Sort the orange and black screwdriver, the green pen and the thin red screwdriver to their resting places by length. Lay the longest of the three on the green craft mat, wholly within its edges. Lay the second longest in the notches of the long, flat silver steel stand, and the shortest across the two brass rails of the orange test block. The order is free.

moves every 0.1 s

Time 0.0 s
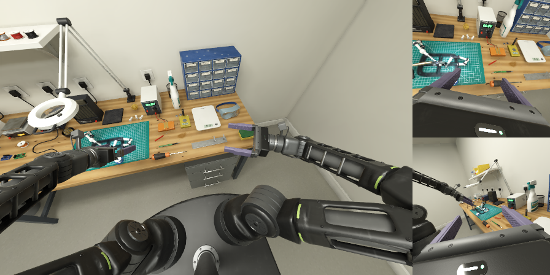C555 R521612328402507520520503598110e599559246 L405633327502573568600500497110e439538219

L500500500500500500460
L502504505501503500460
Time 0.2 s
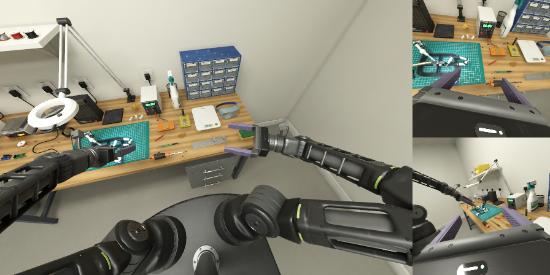C555 R521612328402507520520503598110e599559246 L405634328502573568600500497110e439538219

L505511514502507499460
L508518523502511498500
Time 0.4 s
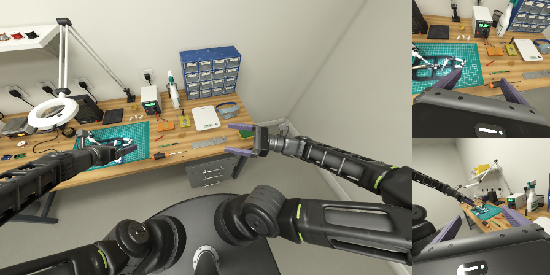C555 R521612328402507520520503598110e599559246 L406637332508572569599499490099e433538222

L511524530503515498460
L514527533504517499460
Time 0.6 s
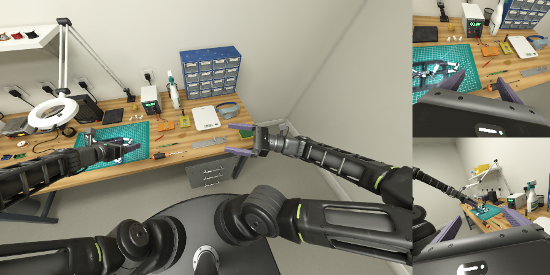C555 R521612328402507520520503598110e599559246 L409643339517570569597498477081e424539230

L514528534504517499460
L514527534505518498460
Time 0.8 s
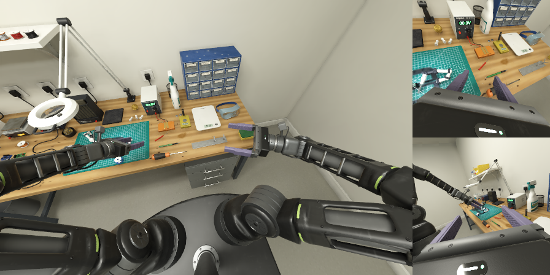C555 R521612328402507520520503598110e599559245 L412649346527568568593498464063e416542241

L514527535505518498464
L514528534505517498500
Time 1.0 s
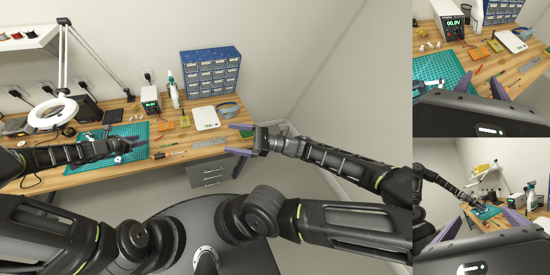C555 R521612328402507520520503598110e599559245 L415655354538566566587498452045e410547252

L514527533504517498500
L513526532504517498500
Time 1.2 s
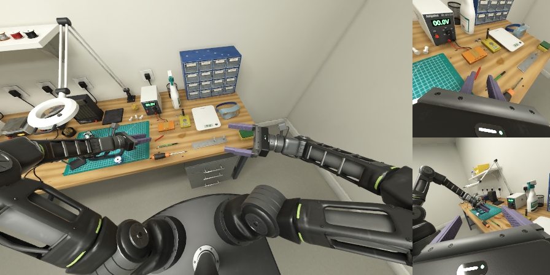C555 R521612328402507520520503598110e599559245 L418662361547563562580498440032e404554263

L512523529504516498500
L510518522504512499500
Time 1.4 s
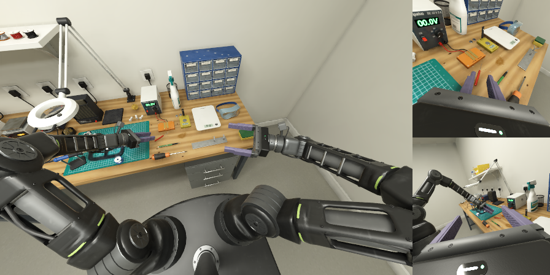C555 R521612328402507520520503598110e599559245 L421667367555561557573499431032e401562272

L507513515503508499500
R500499498 L504507508501504499500
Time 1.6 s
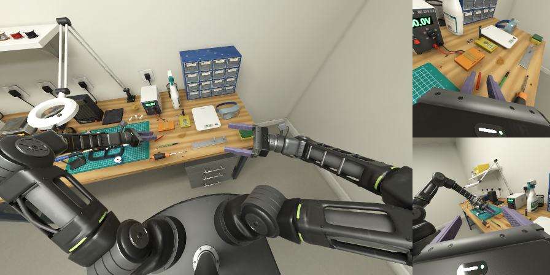C555 R521612328402507520520503598110e599559245 L422670370559560555569499427032e400567277

L501501502500501500500
hold
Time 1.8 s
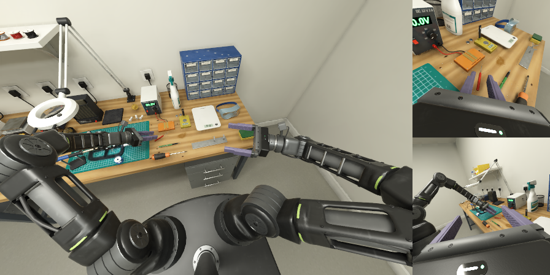C555 R521612328402507520520503598110e599559245 L422670371559560555569499427032e400568278

L500499499
hold
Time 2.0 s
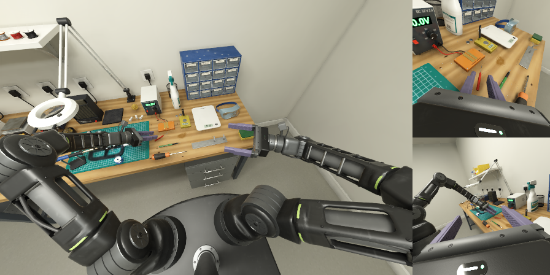C555 R521612328402507520520503598110e599559245 L422670371558560555569500427032e400568278

L502504502501500500500
L506511505
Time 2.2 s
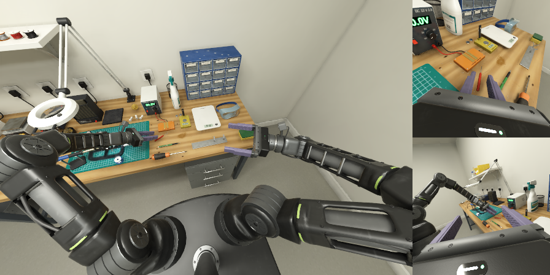C555 R521612328402507520520503598110e599559245 L423671372559559555569500427032e399569278

L509516507
L509517507500500500468
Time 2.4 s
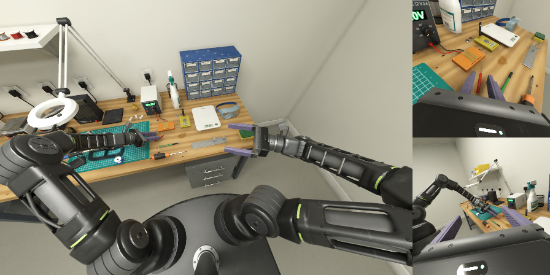C555 R521612328402507520520503598110e599559245 L425675374559559555568500427032e399571280

L507515505
L506512503
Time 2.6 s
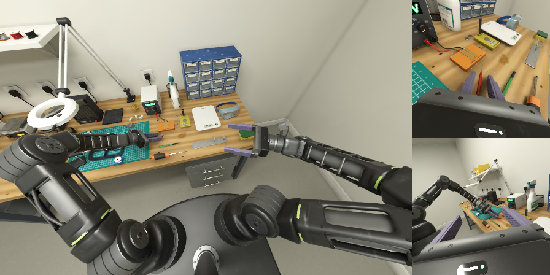C555 R521612328402507520520503598110e599559245 L426679375559559555568500427027e399574282

L503508502501500500500
hold
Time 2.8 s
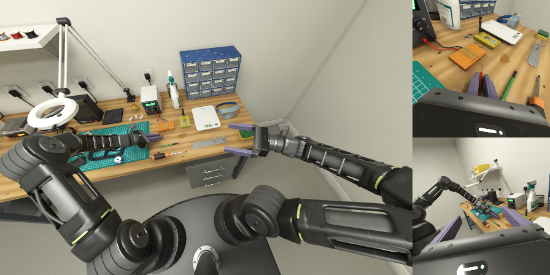C555 R521612328402507520520503598110e599559245 L427680375559559555568500427013e398576283

hold
hold
hold
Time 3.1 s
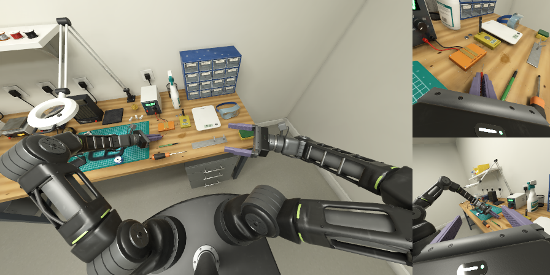C555 R521612328402507520520503598110e599559245 L427680375559559555568500427008e398576283

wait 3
L500498499
hold
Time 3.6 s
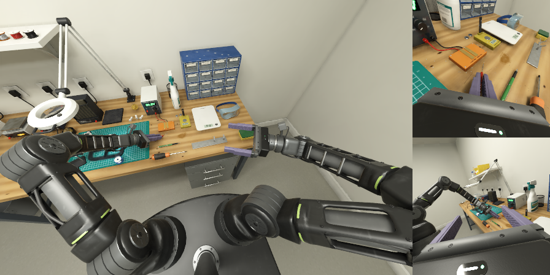C555 R521612328402507520520503598110e599559245 L427680375559559555568500427008e398576283

hold
L501497499
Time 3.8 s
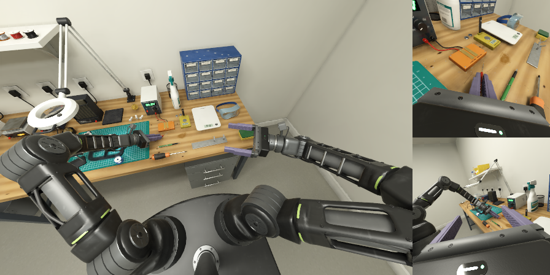C555 R521612328402507520520503598110e599559245 L427680375559559555568500427008e398576283

L501489499
L501479502
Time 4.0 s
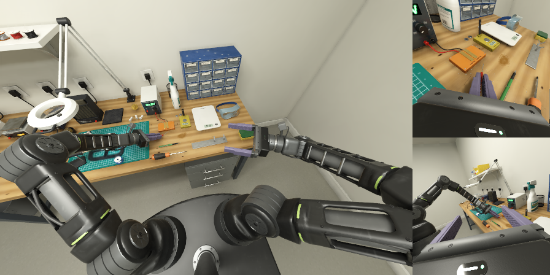C555 R521612328402507520520503598110e599559245 L427677375559559556569500427008e399574283

L503473509500503500500
L505473517500506500500
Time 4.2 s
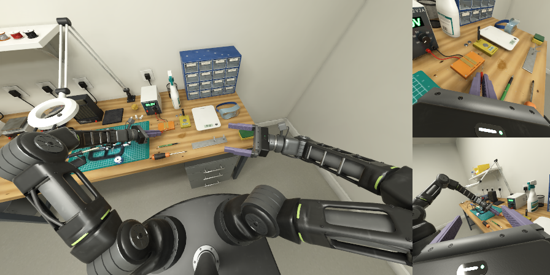C555 R521612328402507520520503598110e599559245 L428671378560559554566500425008e401572283

L508482526500510500500
L511493532500513500500
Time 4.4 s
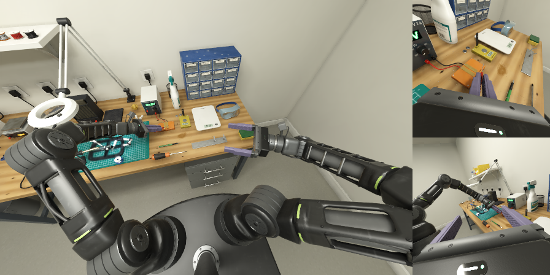C555 R521612328402507520520503598110e599559245 L429668385565559548559500419008e403573287

L511499530500513500500
L508501525500511500500
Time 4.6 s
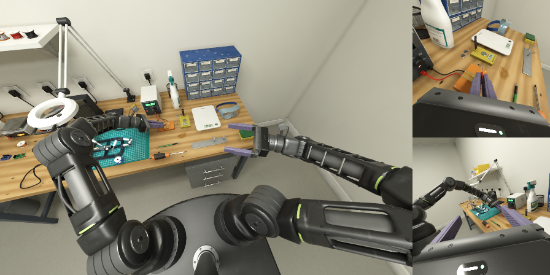C555 R521612328402507520520503598110e599559245 L432668391569560541551500414008e406581294

L506502519500508500500
L504502513501505500500
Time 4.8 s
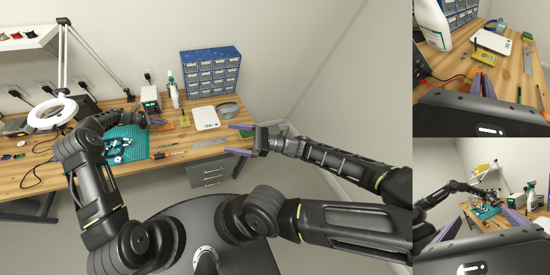C555 R521612328402507520520503598110e599559245 L433669394571560537547499412008e408588298

L502501507501502500500
hold
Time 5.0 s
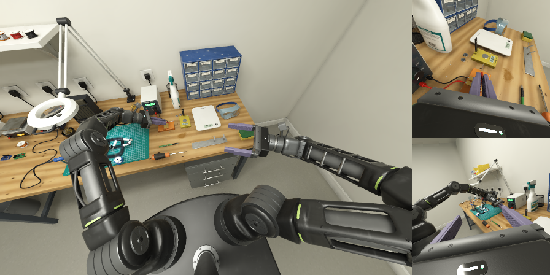C555 R521612328402507520520503598110e599559245 L433669396572560536545500411008e409591300

hold
hold
L501506501
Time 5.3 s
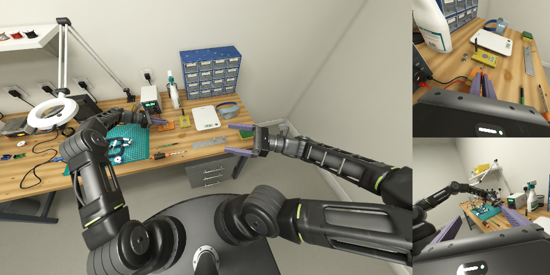C555 R521612328402507520520503598110e599559245 L433669396572560536545500411008e409590300

L502513502501500500517
L501515501
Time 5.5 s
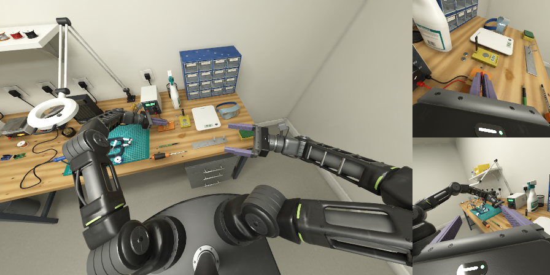C555 R521612328402507520520503598110e599559245 L434672397572559536545500411008e409593301

L500511500
hold
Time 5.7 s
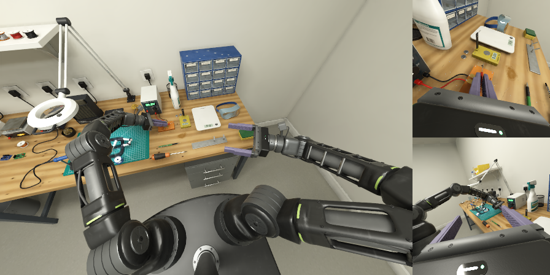C555 R521612328402507520520503598110e599559245 L434675397572559536545500411012e409595301

L500500499
hold
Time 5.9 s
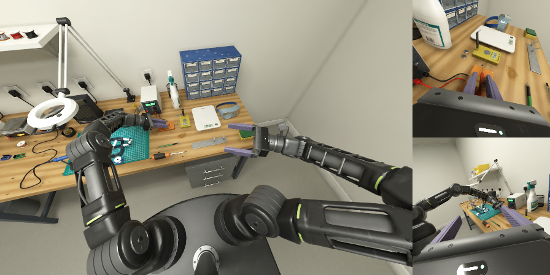C555 R521612328402507520520503598110e599559245 L434675397572559536545500411025e409595301

hold
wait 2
L496486497
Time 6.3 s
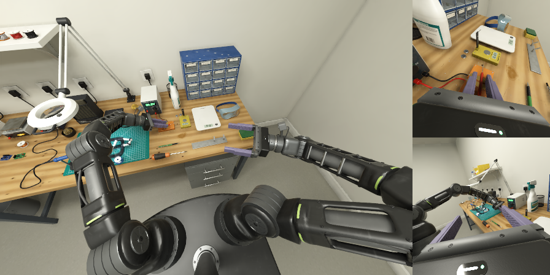C555 R521612328402507520520503598110e599559245 L434675397572559536545500411025e409595301

L493473493500500500509
L496473478500503500500
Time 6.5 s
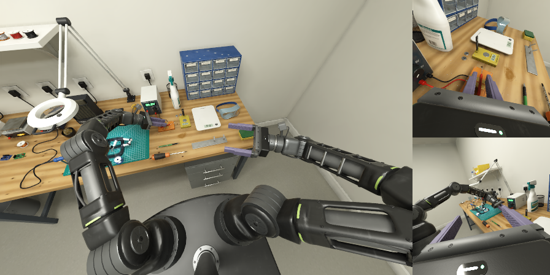C555 R521612328402507520520503598110e599559245 L432670396572559537545501411025e408590300

L501481462500506500500
L506493452500508499500
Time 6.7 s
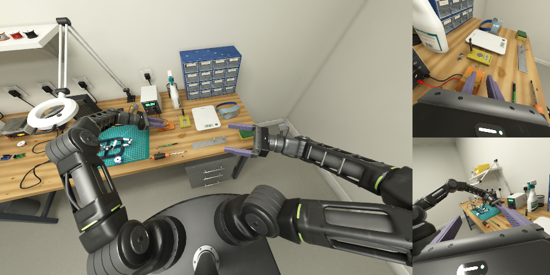C555 R521612328402507520520503598110e599559245 L432665388573559534541501409033e406583295

L510504447500509499500
L511509447500509499500
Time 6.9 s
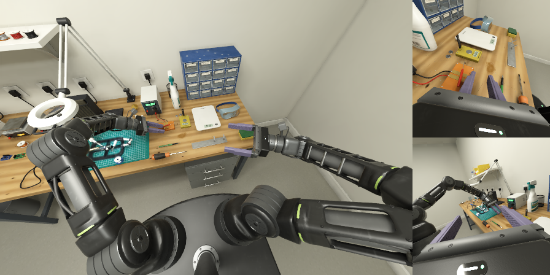C555 R521612328402507520520503598110e599559245 L435666377575559529536501407034e405578291

L510509451500509499500
L508507462499507499500
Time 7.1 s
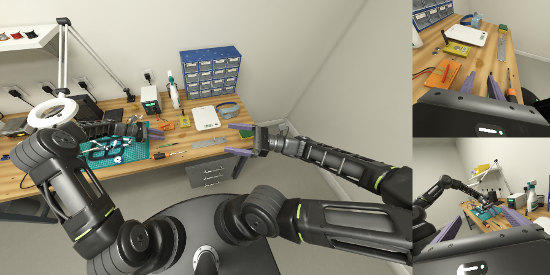C555 R521612328402507520520503598110e599559245 L437668366577558525530501405034e403574287

L506504474499505499500
L503502487
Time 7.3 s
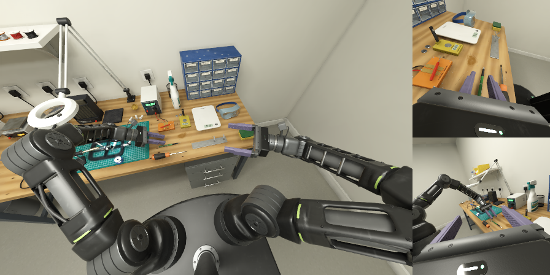C555 R521612328402507520520503598110e599559245 L439669360579558522526500404034e402573285

L501500495
hold
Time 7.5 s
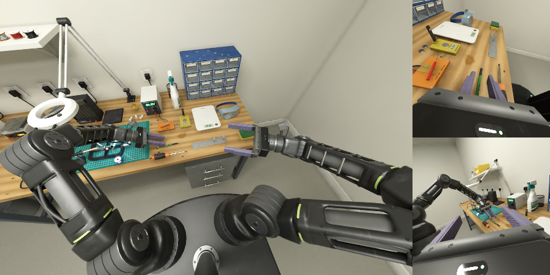C555 R521612328402507520520503598110e599559245 L439669359579558521526500403034e402573285

hold
L505508500
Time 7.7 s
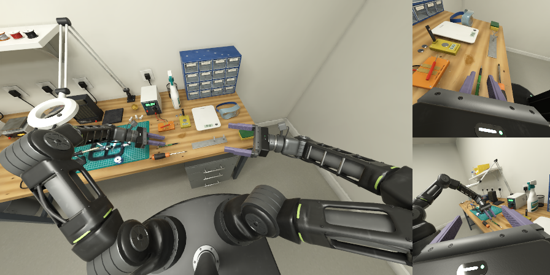C555 R521612328402507520520503598110e599559245 L439669359579558521526500403034e402573285

L510515501500501500500
L511517502
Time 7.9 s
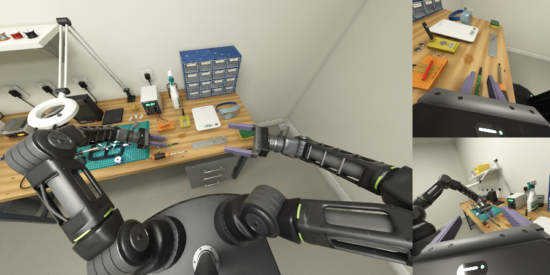C555 R521612328402507520520503598110e599559245 L441673360579558520525500403034e402575287

L510517502500501501466
L508514501
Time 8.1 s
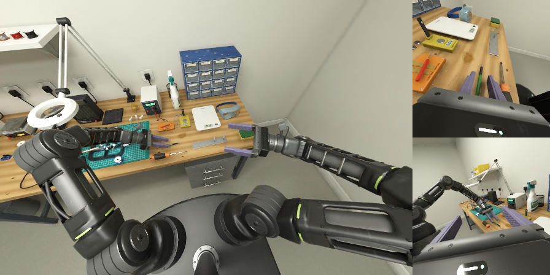C555 R521612328402507520520503598110e599559245 L443677360579558519524500403034e403577289

L506511500
L503506500
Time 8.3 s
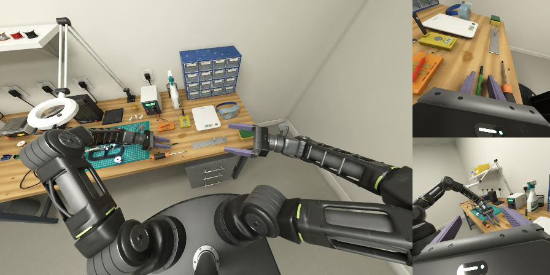C555 R521612328402507520520503598110e599559245 L445680361579558519524500403034e403579290

hold
hold
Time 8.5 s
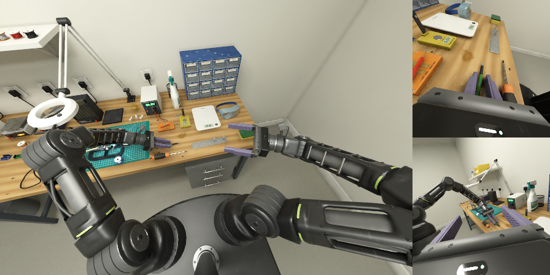C555 R521612328402507520520503598110e599559245 L445680361579558519524500403018e403579290

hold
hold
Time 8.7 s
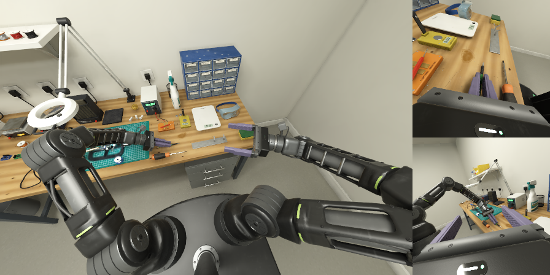C555 R521612328402507520520503598110e599559245 L445680361579558519524500403009e403579290

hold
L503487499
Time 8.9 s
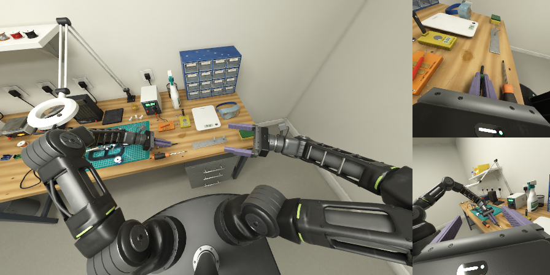C555 R521612328402507520520503598110e599559245 L445680361579558519524500403009e403579290

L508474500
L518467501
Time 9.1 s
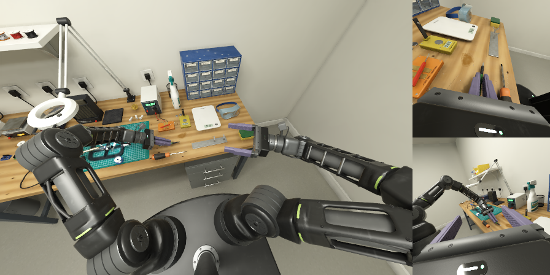C555 R521612328402507520520503598110e599559245 L447675361579559520524500403009e404575288

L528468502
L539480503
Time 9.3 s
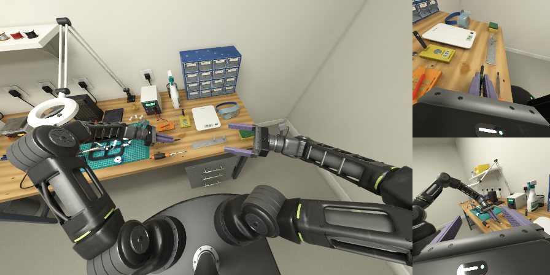C555 R521612328402507520520503598110e599559245 L452668362579559520524500403010e407570287

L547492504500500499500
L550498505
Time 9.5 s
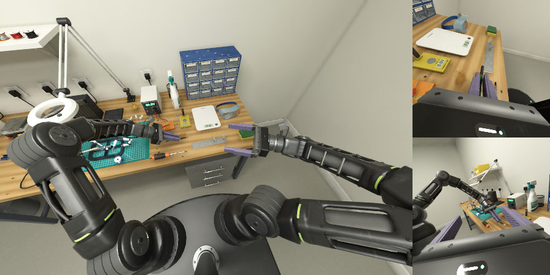C555 R521612328402507520520503598110e599559245 L463666363579558519524500403010e410568288

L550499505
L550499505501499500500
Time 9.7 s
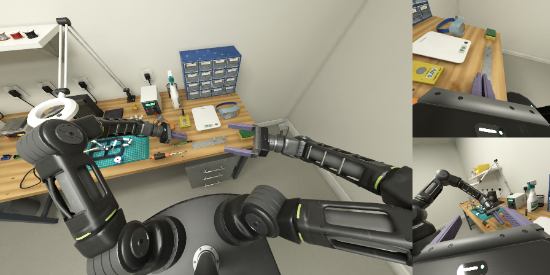C555 R521612328402507520520503598110e599559245 L474666365579558519524500403000e413568290

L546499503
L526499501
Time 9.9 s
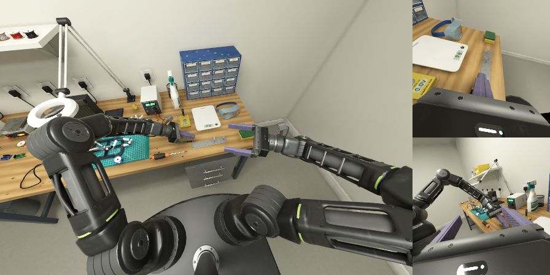C555 R521612328402507520520503598110e599559245 L485666366579558520525500403000e416568292

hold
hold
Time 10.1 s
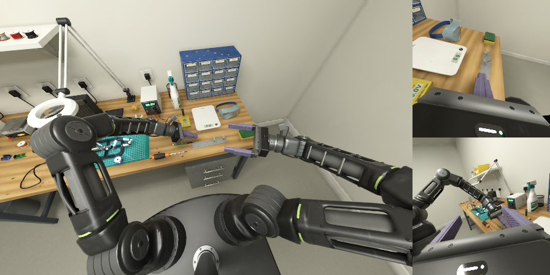C555 R521612328402507520520503598110e598559245 L486666366579558520525500403000e417568293

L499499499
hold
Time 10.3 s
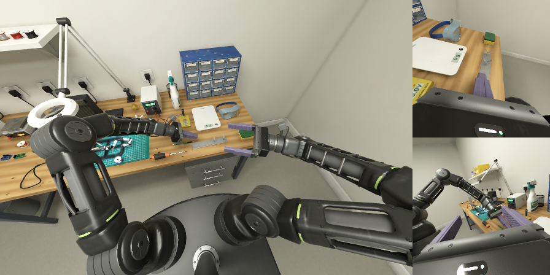C555 R521612328402507520520503598110e599559245 L486666366579558520525500403000e417568293

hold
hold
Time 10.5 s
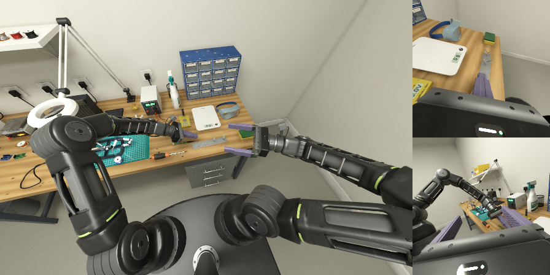C555 R521612328402507520520503598110e599559245 L487666366579558520525500403000e417568293

hold
L490501498500501500534
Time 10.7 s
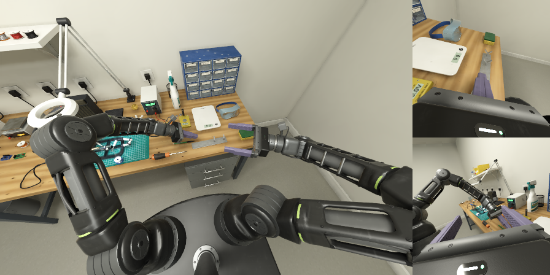C555 R521612328402507520520503598110e599559245 L487666366579558520525500403000e417568293

L478503498500502500500
L468504498500503499500
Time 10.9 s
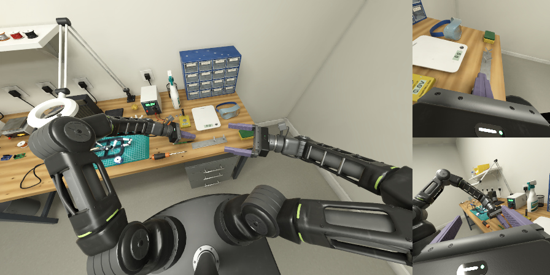C555 R521612328402507520520503598110e599559245 L482666366579558519523500403000e415569292

L461504498500504499500
L461505498500504499500
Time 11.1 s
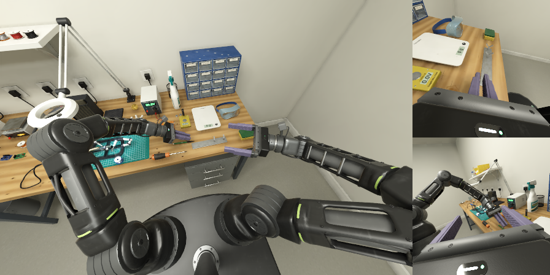C555 R521612328402507520520503598110e599559245 L473668365580557517521500402015e413571292

L466504498500503500500
L475503498500502500500
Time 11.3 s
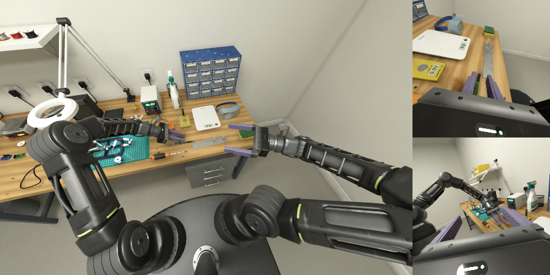C555 R521612328402507520520503598110e599559245 L466669365581557515518500402033e411573292

L484502498
L492501499500501500500
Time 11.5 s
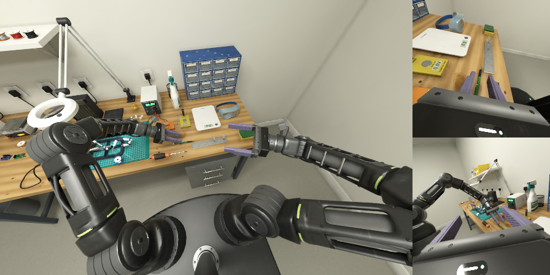C555 R521612328402507520520503598110e599559245 L463669365581557514517500402034e410574292

hold
L500499499
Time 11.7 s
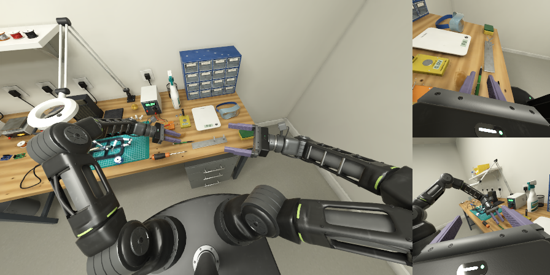C555 R521612328402507520520503598110e599559245 L461669365581557514517500401034e410574292

hold
L500501499
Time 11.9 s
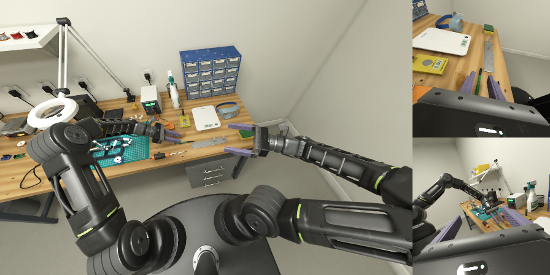C555 R521612328402507520520503598110e599559245 L461669365581557514517500401034e409574292

L505507500
L510514500
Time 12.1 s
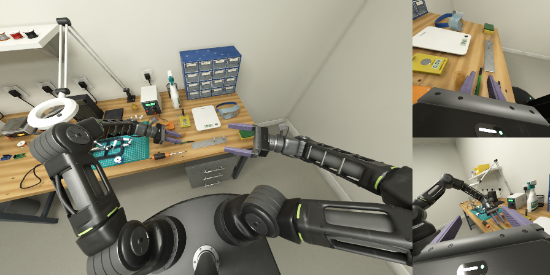C555 R521612328402507520520503598110e599559245 L463672365581557514517500401034e410575293

L511517501501500500500
L510516500501500500466
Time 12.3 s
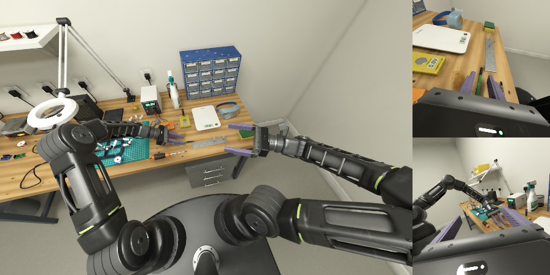C555 R521612328402507520520503598110e599559245 L465676365581557514517500401034e410577295

L508514500
L506511500
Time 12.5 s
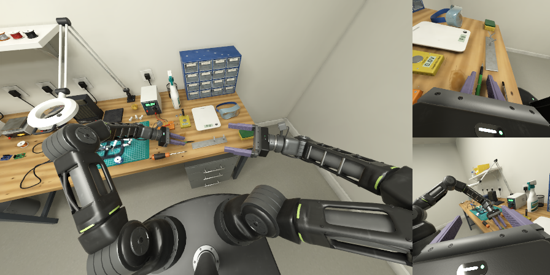C555 R521612328402507520520503598110e599559245 L467679365581557514517500401026e410580296

hold
L500500499
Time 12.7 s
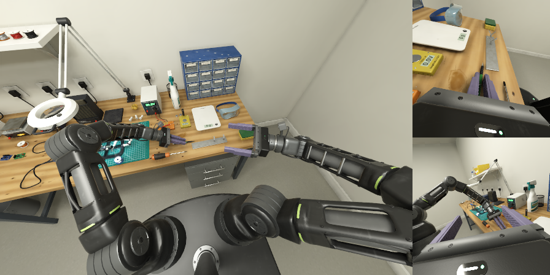C555 R521612328402507520520503598110e599559245 L467680365581557514517500401010e410581297

hold
hold
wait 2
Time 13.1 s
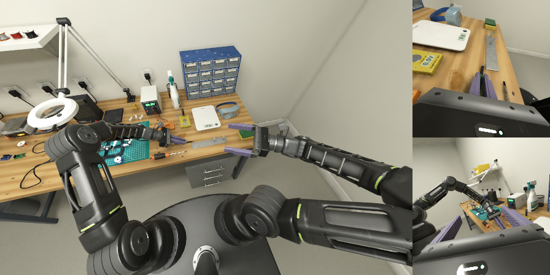C555 R521612328402507520520503598110e599559245 L467680365581557514517500401009e410581297

L503487499
L507474500
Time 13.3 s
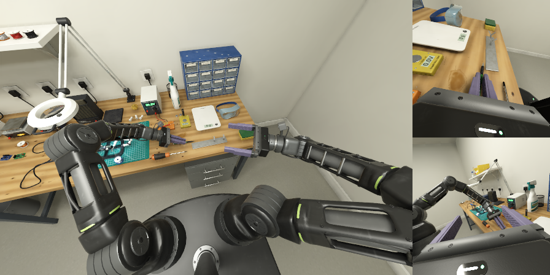C555 R521612328402507520520503598110e599559245 L468678365581557514517500401009e411579296

L517468500
L528469501
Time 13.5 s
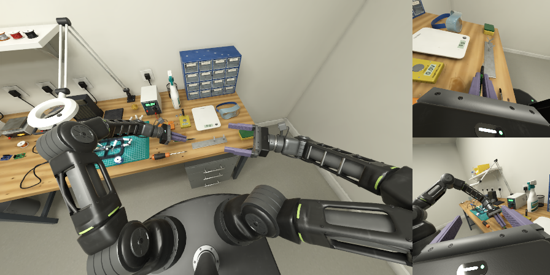C555 R521612328402507520520503598110e599559245 L471671366581557514517501401009e412574294

L539480502500498500500
L547492503500497500500
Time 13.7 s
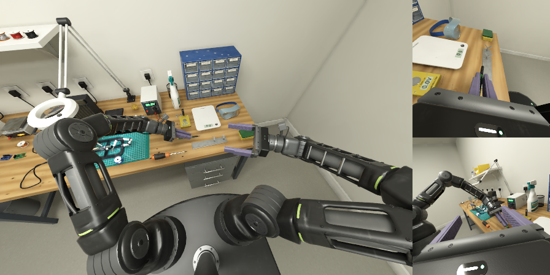C555 R521612328402507520520503598110e599559245 L477666367581557514517501401009e416571294

L550498503500498499500
L550500503500497500500
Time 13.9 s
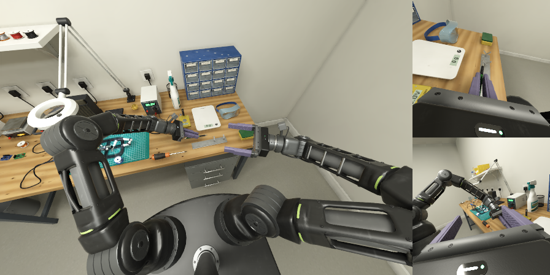C555 R521612328402507520520503598110e599559245 L491666368581557516519500402009e419571296

L550499503500497500500
L550499502500497500500
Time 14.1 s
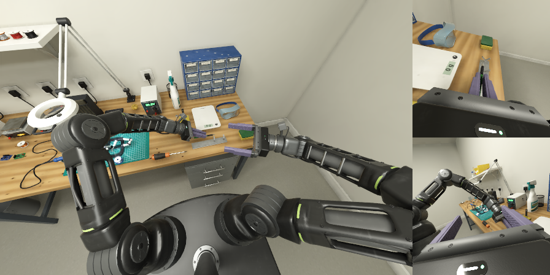C555 R521612328402507520520503598110e599559245 L502666369580557517521500402009e423571298

L546500502
L541501502501498500500
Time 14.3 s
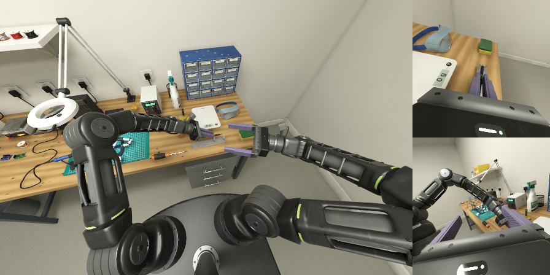C555 R521612328402507520520503598110e598559245 L513666370580557518523499403009e428572300

L531501502501498500500
L521501501500498500500
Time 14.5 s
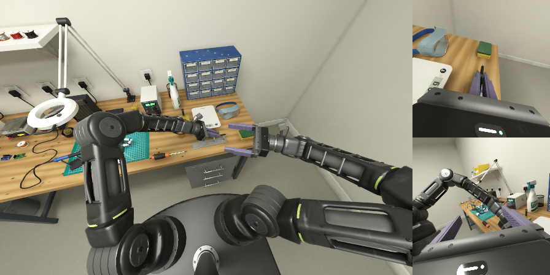C555 R521612328402507520520503598110e598559245 L520667370579557520524500403009e431573302

L510500500
hold
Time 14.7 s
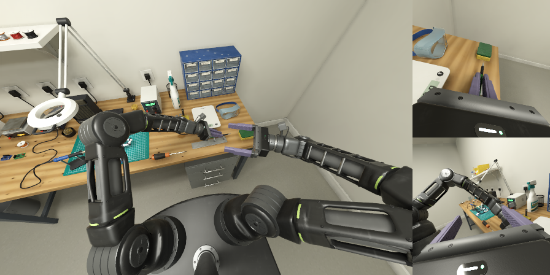C555 R521612328402507520520503598110e598559245 L523667371579557521525500403009e433574303

hold
hold
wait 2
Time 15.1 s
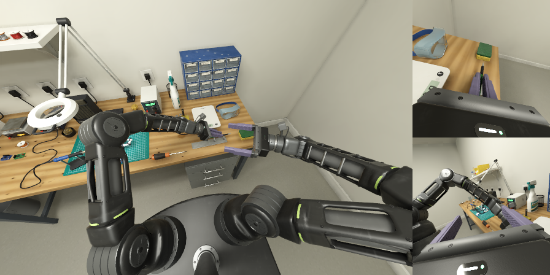C555 R521612328402507520520503598110e598559245 L523667371579557521525500403009e433574303

hold
L498499498
hold
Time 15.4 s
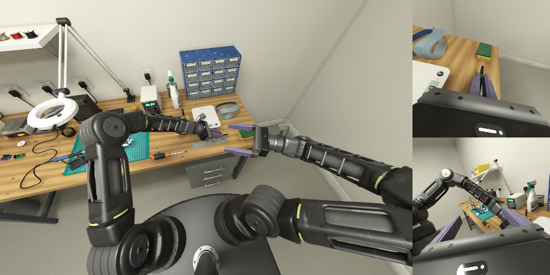C555 R521612328402507520520503598110e598559245 L523667371579557521525500403009e432573303

L499499499
hold
hold
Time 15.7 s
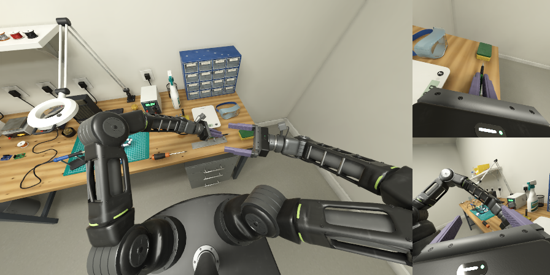C555 R521612328402507520520503598110e598559245 L523667371579557521525500403009e432573303

L501507499501500500500
L503515499501500499517
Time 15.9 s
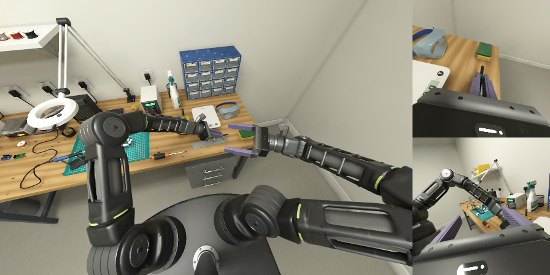C555 R521612328402507520520503598110e598559245 L523668371579557521525500403009e432575303

L502514500
L500510500
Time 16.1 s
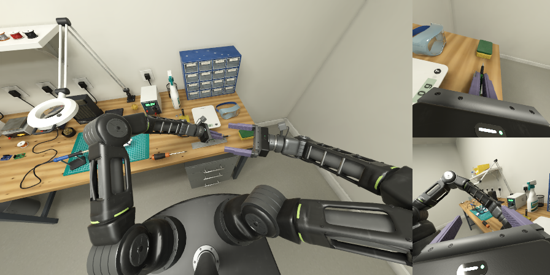C555 R521612328402507520520503598110e598559245 L524672371580557521525500403009e432578305

L499505499
hold
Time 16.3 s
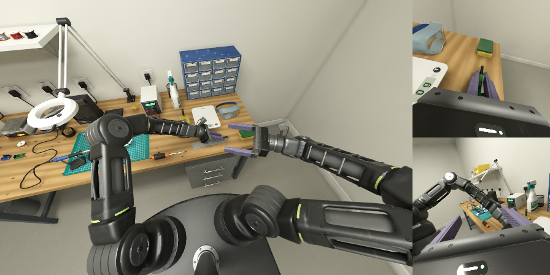C555 R521612328402507520520503598110e598559245 L524674371580557521525500403019e432579305

hold
hold
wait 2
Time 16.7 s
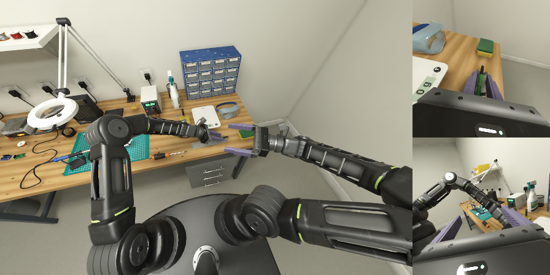C555 R521612328402507520520503598110e598559245 L524674371580557521525500403026e431579305

L496486498
L489473496500500500532
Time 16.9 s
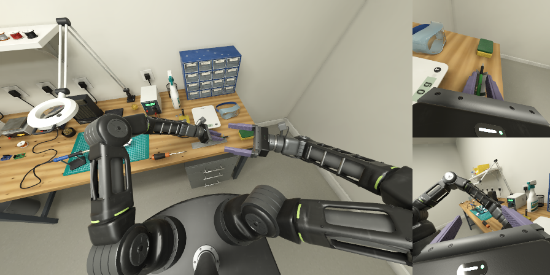C555 R521612328402507520520503598110e598559245 L523671370580556521525500403026e431577304

L476471492500500501500
L464477488
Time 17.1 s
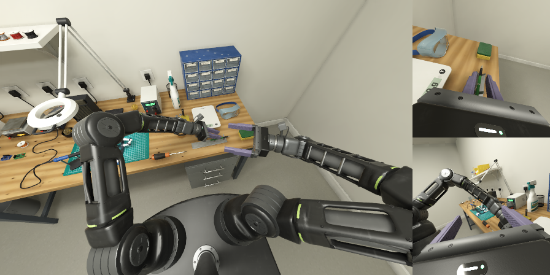C555 R521612328402507520520503598110e598559245 L518665369579557521526500403026e429571300

L454488484
L449498482
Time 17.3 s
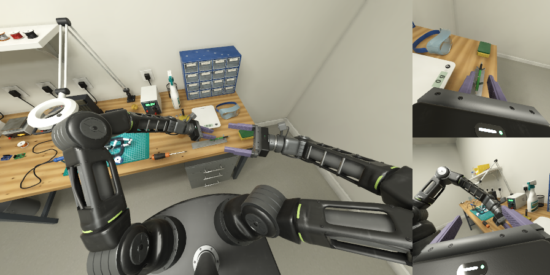C555 R521612328402507520520503598110e598559245 L509662366579557522526501403040e424567295

L447502482499501501500
L447503482
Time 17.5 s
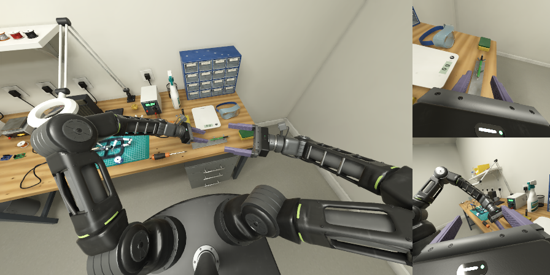C555 R521612328402507520520503598110e599559245 L497662362579558521526500403057e419565291

L447503481500501501500
L447504481500500501500
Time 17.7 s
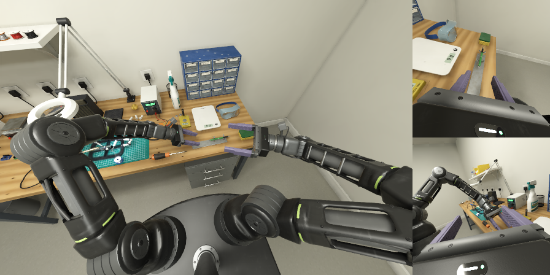C555 R521612328402507520520503598110e599559245 L485663358578559521525501403058e414563286

L447504482499500501500
L447503482499501501500
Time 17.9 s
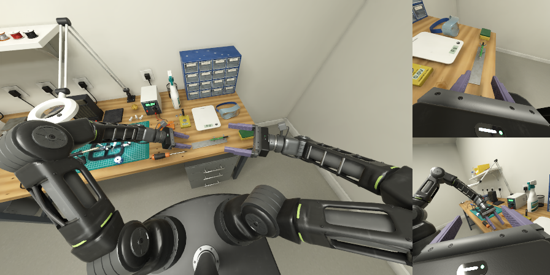C555 R521612328402507520520503598110e599559245 L474664354578559521526500403058e411562282

L447503482
L447503482500501501500
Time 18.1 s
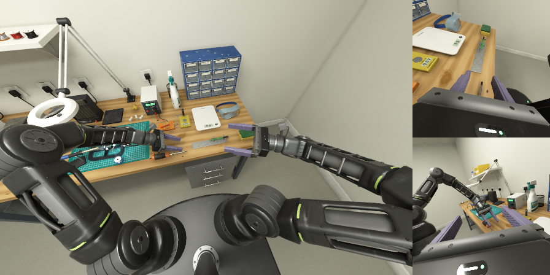C555 R521612328402507520520503598110e599559245 L462665350578560521526500403058e407561279

L448503482
L449503482499500501500
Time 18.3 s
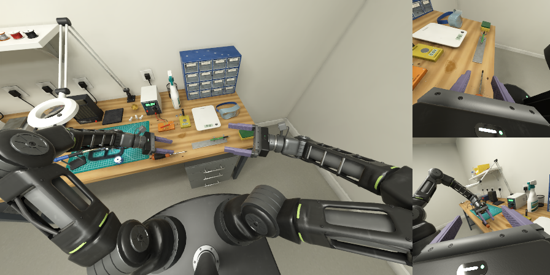C555 R521612328402507520520503598110e599559245 L450665346577560520525501403058e405561276

L452503483499500501500
L457502486
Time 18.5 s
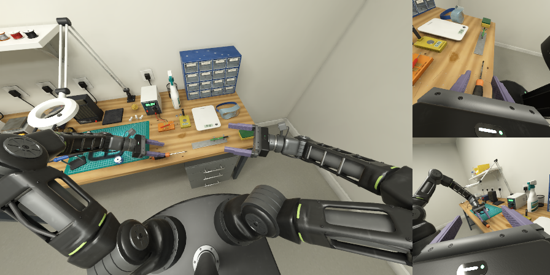C555 R521612328402507520520503598110e599559245 L440666342577561520525500403058e402562273

L468502490500501501500
L480501493
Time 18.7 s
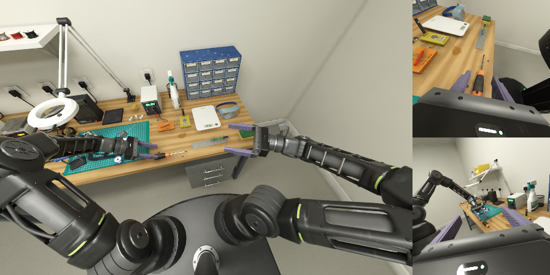C555 R521612328402507520520503598110e599559245 L432666340577561520525500403058e401563272

L491500496
L498500498
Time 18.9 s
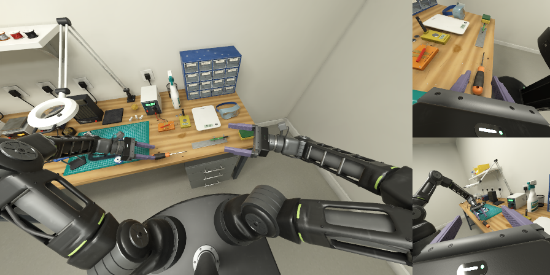C555 R521612328402507520520503598110e599559245 L430667339576561520525500403058e400563272

hold
hold
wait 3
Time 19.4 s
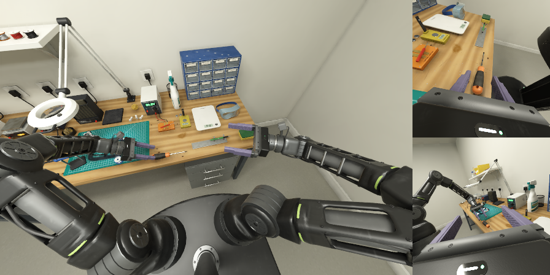C555 R521612328402507520520503598110e599559245 L430667338576562519525500403058e400563272

L501499500
hold
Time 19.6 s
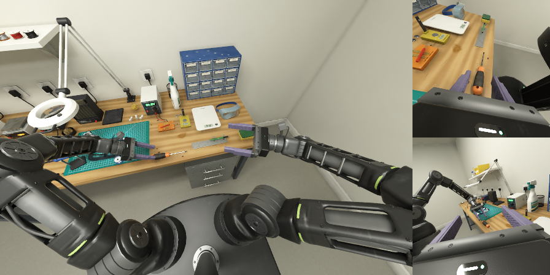C555 R521612328402507520520503598110e599559245 L430667339576562519525500403058e400563272

hold
hold
L505509501
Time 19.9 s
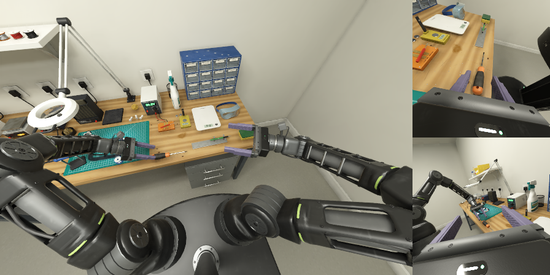C555 R521612328402507520520503598110e599559245 L430667339576562519525500403058e400563272

L510519502
L512521502
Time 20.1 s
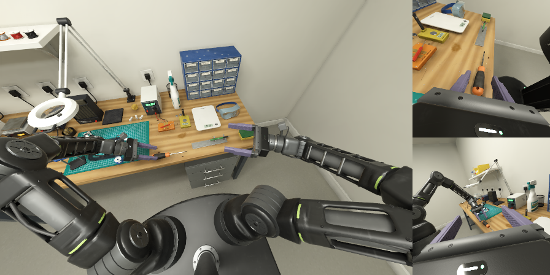C555 R521612328402507520520503598110e599559245 L432671339576561519524500403058e400565274

L510520501500499500460
L508517501500499500460
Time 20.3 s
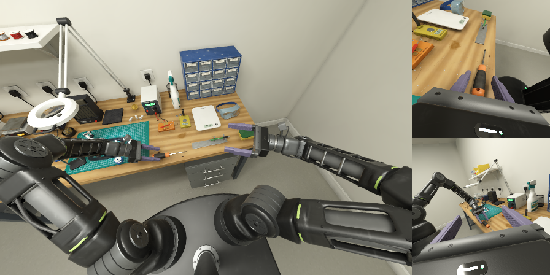C555 R521612328402507520520503598110e599559245 L434676340576561520525500403058e399568276

L506513500500500500460
L503507500
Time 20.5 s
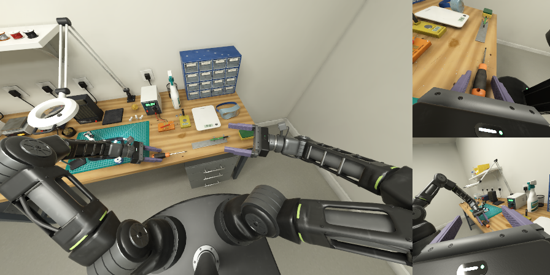C555 R521612328402507520520503598110e599559245 L436679340577561520525500403051e398570278

L501501500500500501460
L500499499500500501460
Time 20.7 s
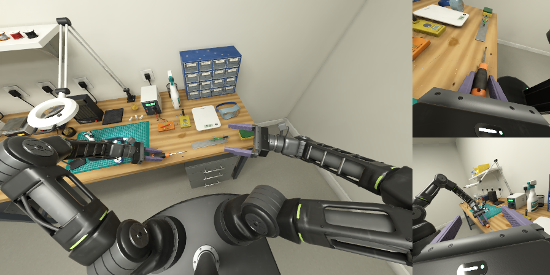C555 R521612328402507520520503598110e599559245 L436679340576562519525500403033e398570278

L499499499500500500467
hold
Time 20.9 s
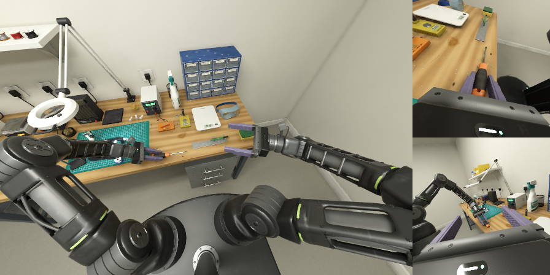C555 R521612328402507520520503598110e599559245 L436679340576562519525500403033e398570278

L500499499
hold
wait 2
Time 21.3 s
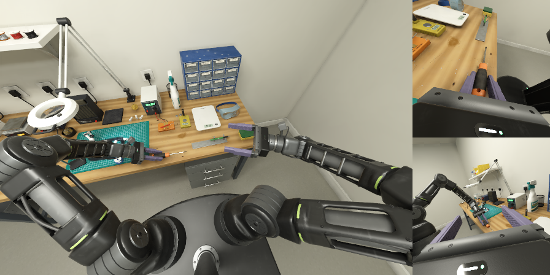C555 R521612328402507520520503598110e599559245 L436679340576562519525500403033e398570278

L498486500
L495475501500499500500
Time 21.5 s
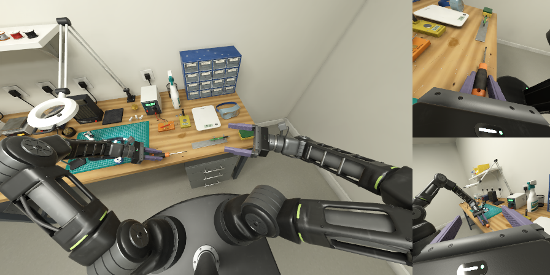C555 R521612328402507520520503598110e599559245 L435677340576562520525500403033e399568277

L490477503500494500500
L487484505500489499500
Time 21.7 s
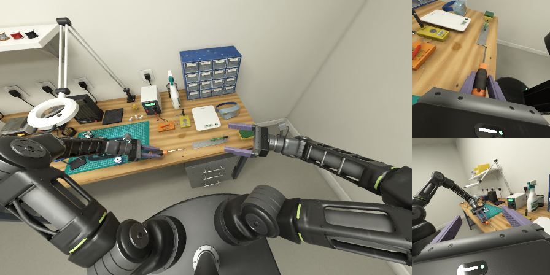C555 R521612328402507520520503598110e599559245 L433672341575562522529500404033e400565274

L486491506500485499500
L487495506500483500500
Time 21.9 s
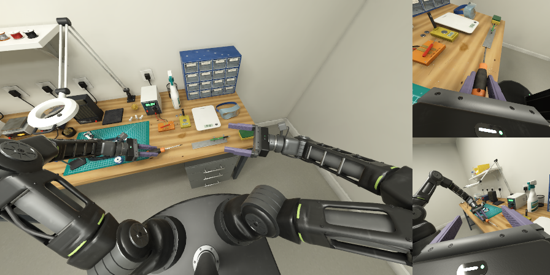C555 R521612328402507520520503598110e599559245 L430670343572562531540499408033e400563271

L487498506501482500500
L486499506501482500500
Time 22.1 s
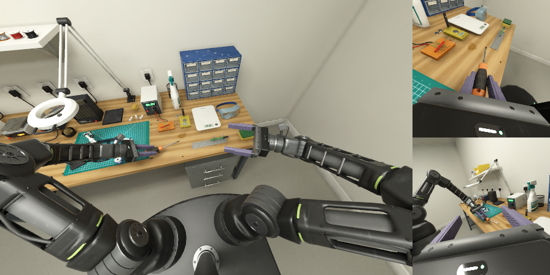C555 R521612328402507520520503598110e599559245 L427669344567562541552500415033e400561268

L485499506500482500500
L485499507500482500500
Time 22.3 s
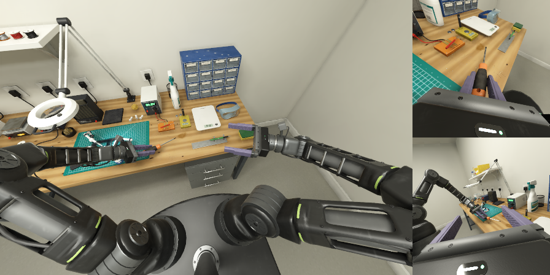C555 R521612328402507520520503598110e599559245 L424669346561562550563500423033e400559265

L484499506500482500500
L484499506500482500500
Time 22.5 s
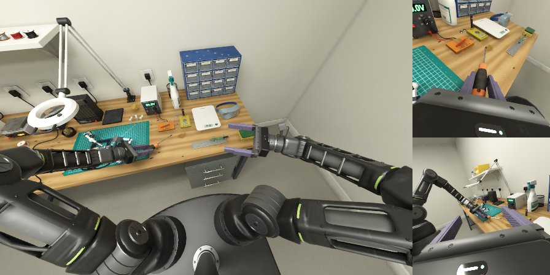C555 R521612328402507520520503598110e599559245 L420669347553562558574500432033e400558262

L485499506501482500500
L484499506501482500500
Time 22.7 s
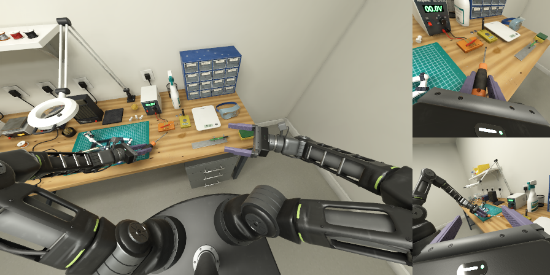C555 R521612328402507520520503598110e599559245 L417669349545561565582500443033e400557260

L484499505500482500500
L484499505500482500500
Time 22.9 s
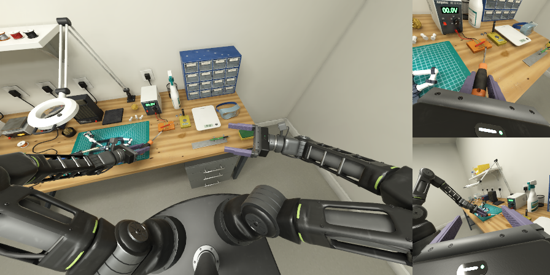C555 R521612328402507520520503598110e599559245 L413669350535562571590500455033e400556258

L485500504500482500500
L485500504500482500500
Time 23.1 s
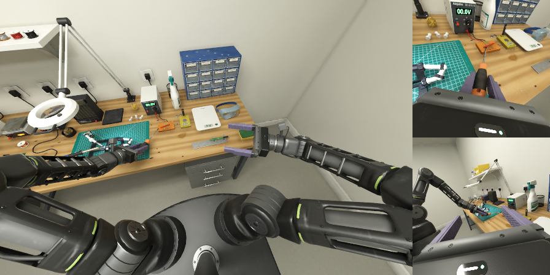C555 R521612328402507520520503598110e599559245 L410670351525562575595500468033e401555257

L484500505501482500500
L484502505501482500500
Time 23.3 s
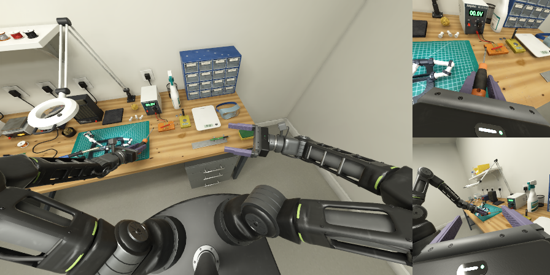C555 R521612328402507520520503598110e599559245 L406670352515561578598500481033e401554258

L484503504500483500500
L485504503500484500500
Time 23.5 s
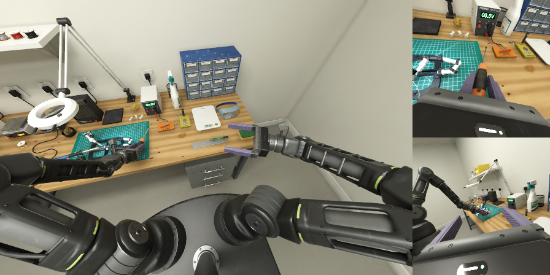C555 R521612328402507520520503598110e599559245 L403671353504561579600500494033e403554259

L489503501500487500500
L492502500500492500500
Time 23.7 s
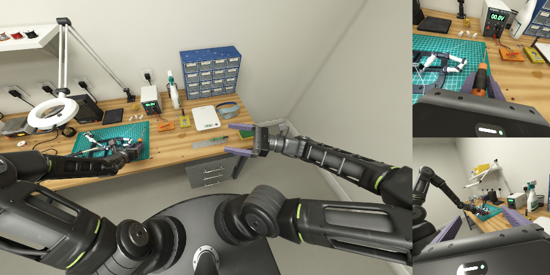C555 R521612328402507520520503598110e599559245 L401671354498561579600500503033e404554262

L496500500500496500500
hold
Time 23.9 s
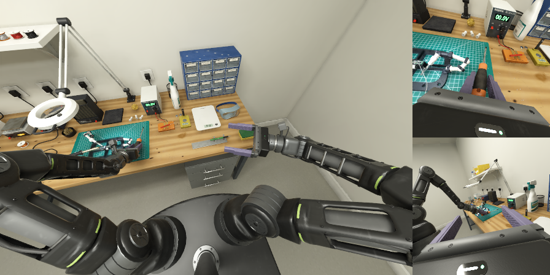C555 R521612328402507520520503598110e599559245 L399672354494562578600500508033e404554262

L499499500
hold
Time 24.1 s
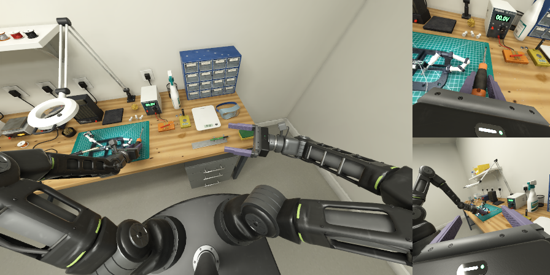C555 R521612328402507520520503598110e599559245 L399672354494562578600500508033e404554262

L500501500
L500507501
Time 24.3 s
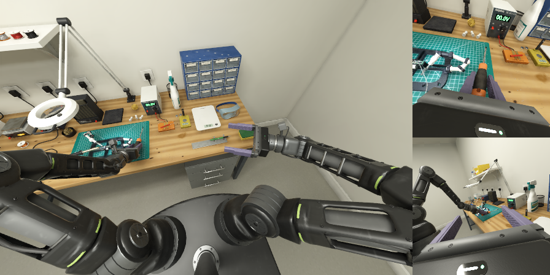C555 R521612328402507520520503598110e599559245 L399672354494562578600500508033e404554263

L499514503501500501516
L499515502
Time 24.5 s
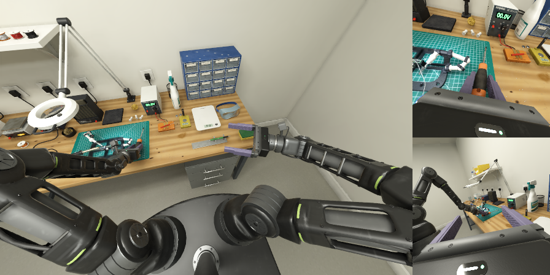C555 R521612328402507520520503598110e599559245 L399675355493561579600500508033e403557266

L500511500
L500505499500499500500
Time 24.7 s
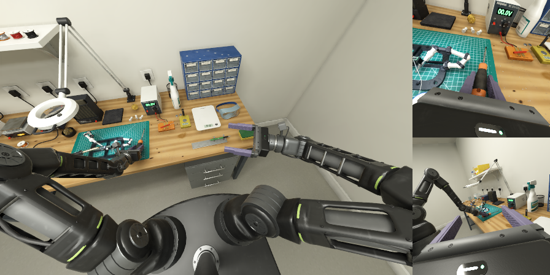C555 R521612328402507520520503598110e599559245 L399678355493561579600501508033e402559268

hold
hold
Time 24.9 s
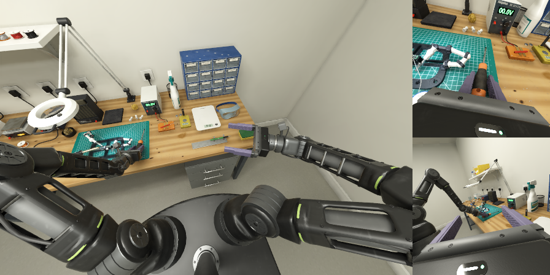C555 R521612328402507520520503598110e599559245 L399679355493561579600501509040e402559268

hold
hold
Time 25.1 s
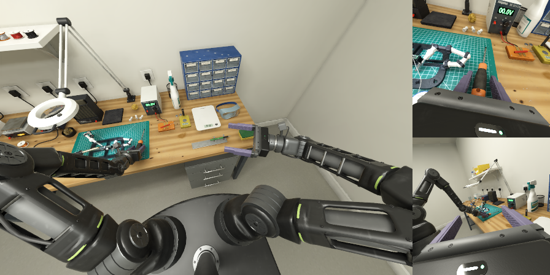C555 R521612328402507520520503598110e599559245 L399679355493561579600501509049e402559268

hold
L500488497
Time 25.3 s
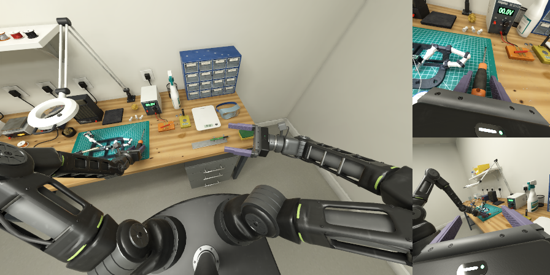C555 R521612328402507520520503598110e599559245 L399678354493561579600501509049e402559268

L501476493500500500521
L502467487
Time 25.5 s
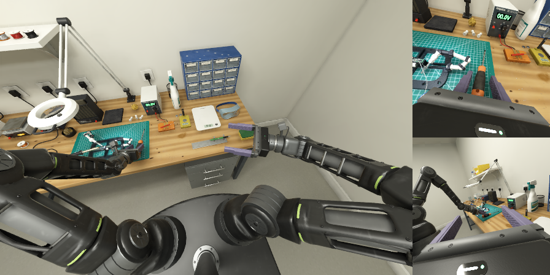C555 R521612328402507520520503598110e599559245 L399672353493561579600501509049e404555264

L502464482
L502467477
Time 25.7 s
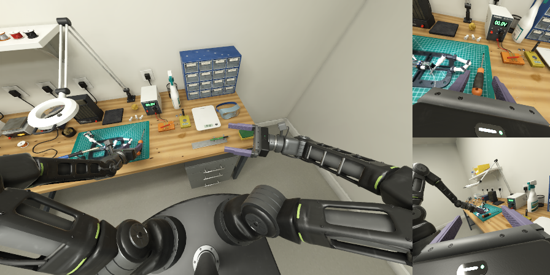C555 R521612328402507520520503598110e599559245 L400664348492561579600501509066e408549256

L502473475
L501481479
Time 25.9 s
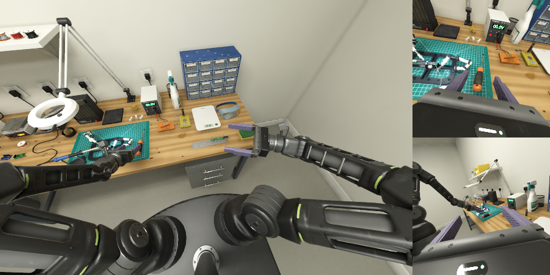C555 R521612328402507520520503598110e599559246 L400658343492561579600501509070e412545247

L501488485
L501494492
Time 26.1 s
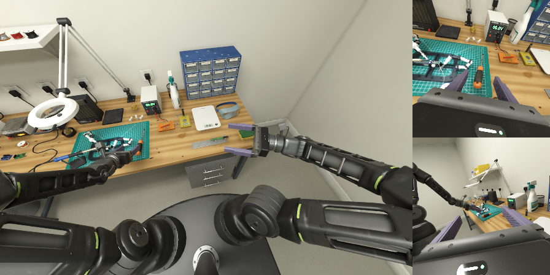C555 R521612328402507520520503598110e599559246 L401656340492561579600501509070e415543243

hold
hold
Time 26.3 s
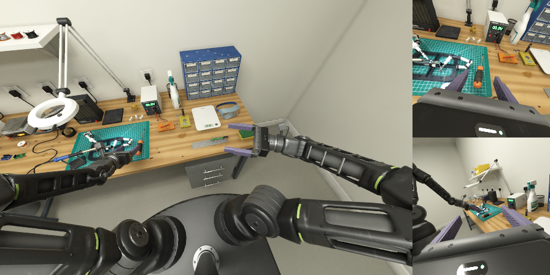C555 R521612328402507520520503598110e599559246 L401656340493561579600501509070e415543242

hold
hold
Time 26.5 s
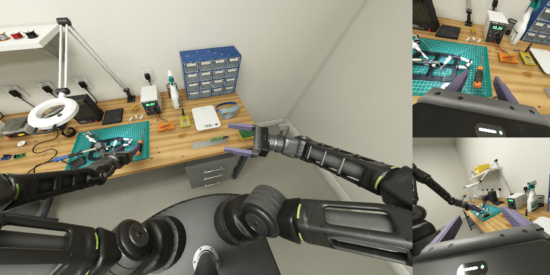C555 R521612328402507520520503598110e599559245 L401656340493561579600501509070e415543242

L499500500
hold
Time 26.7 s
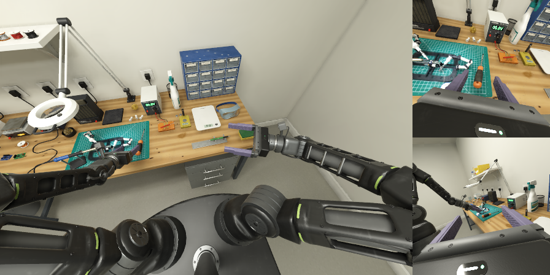C555 R521612328402507520520503598110e599559245 L400656340493561579600501509070e415543242

hold
hold
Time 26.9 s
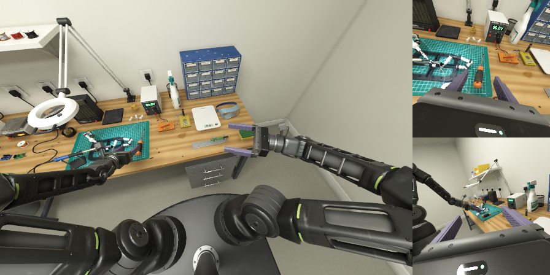C555 R521612328402507520520503598110e599559245 L400656340493561579600501509070e415543242

hold
hold
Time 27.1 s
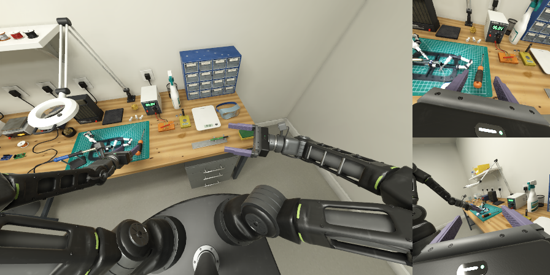C555 R521612328402507520520503598110e599559245 L400656340493561579600501509070e415543242

done
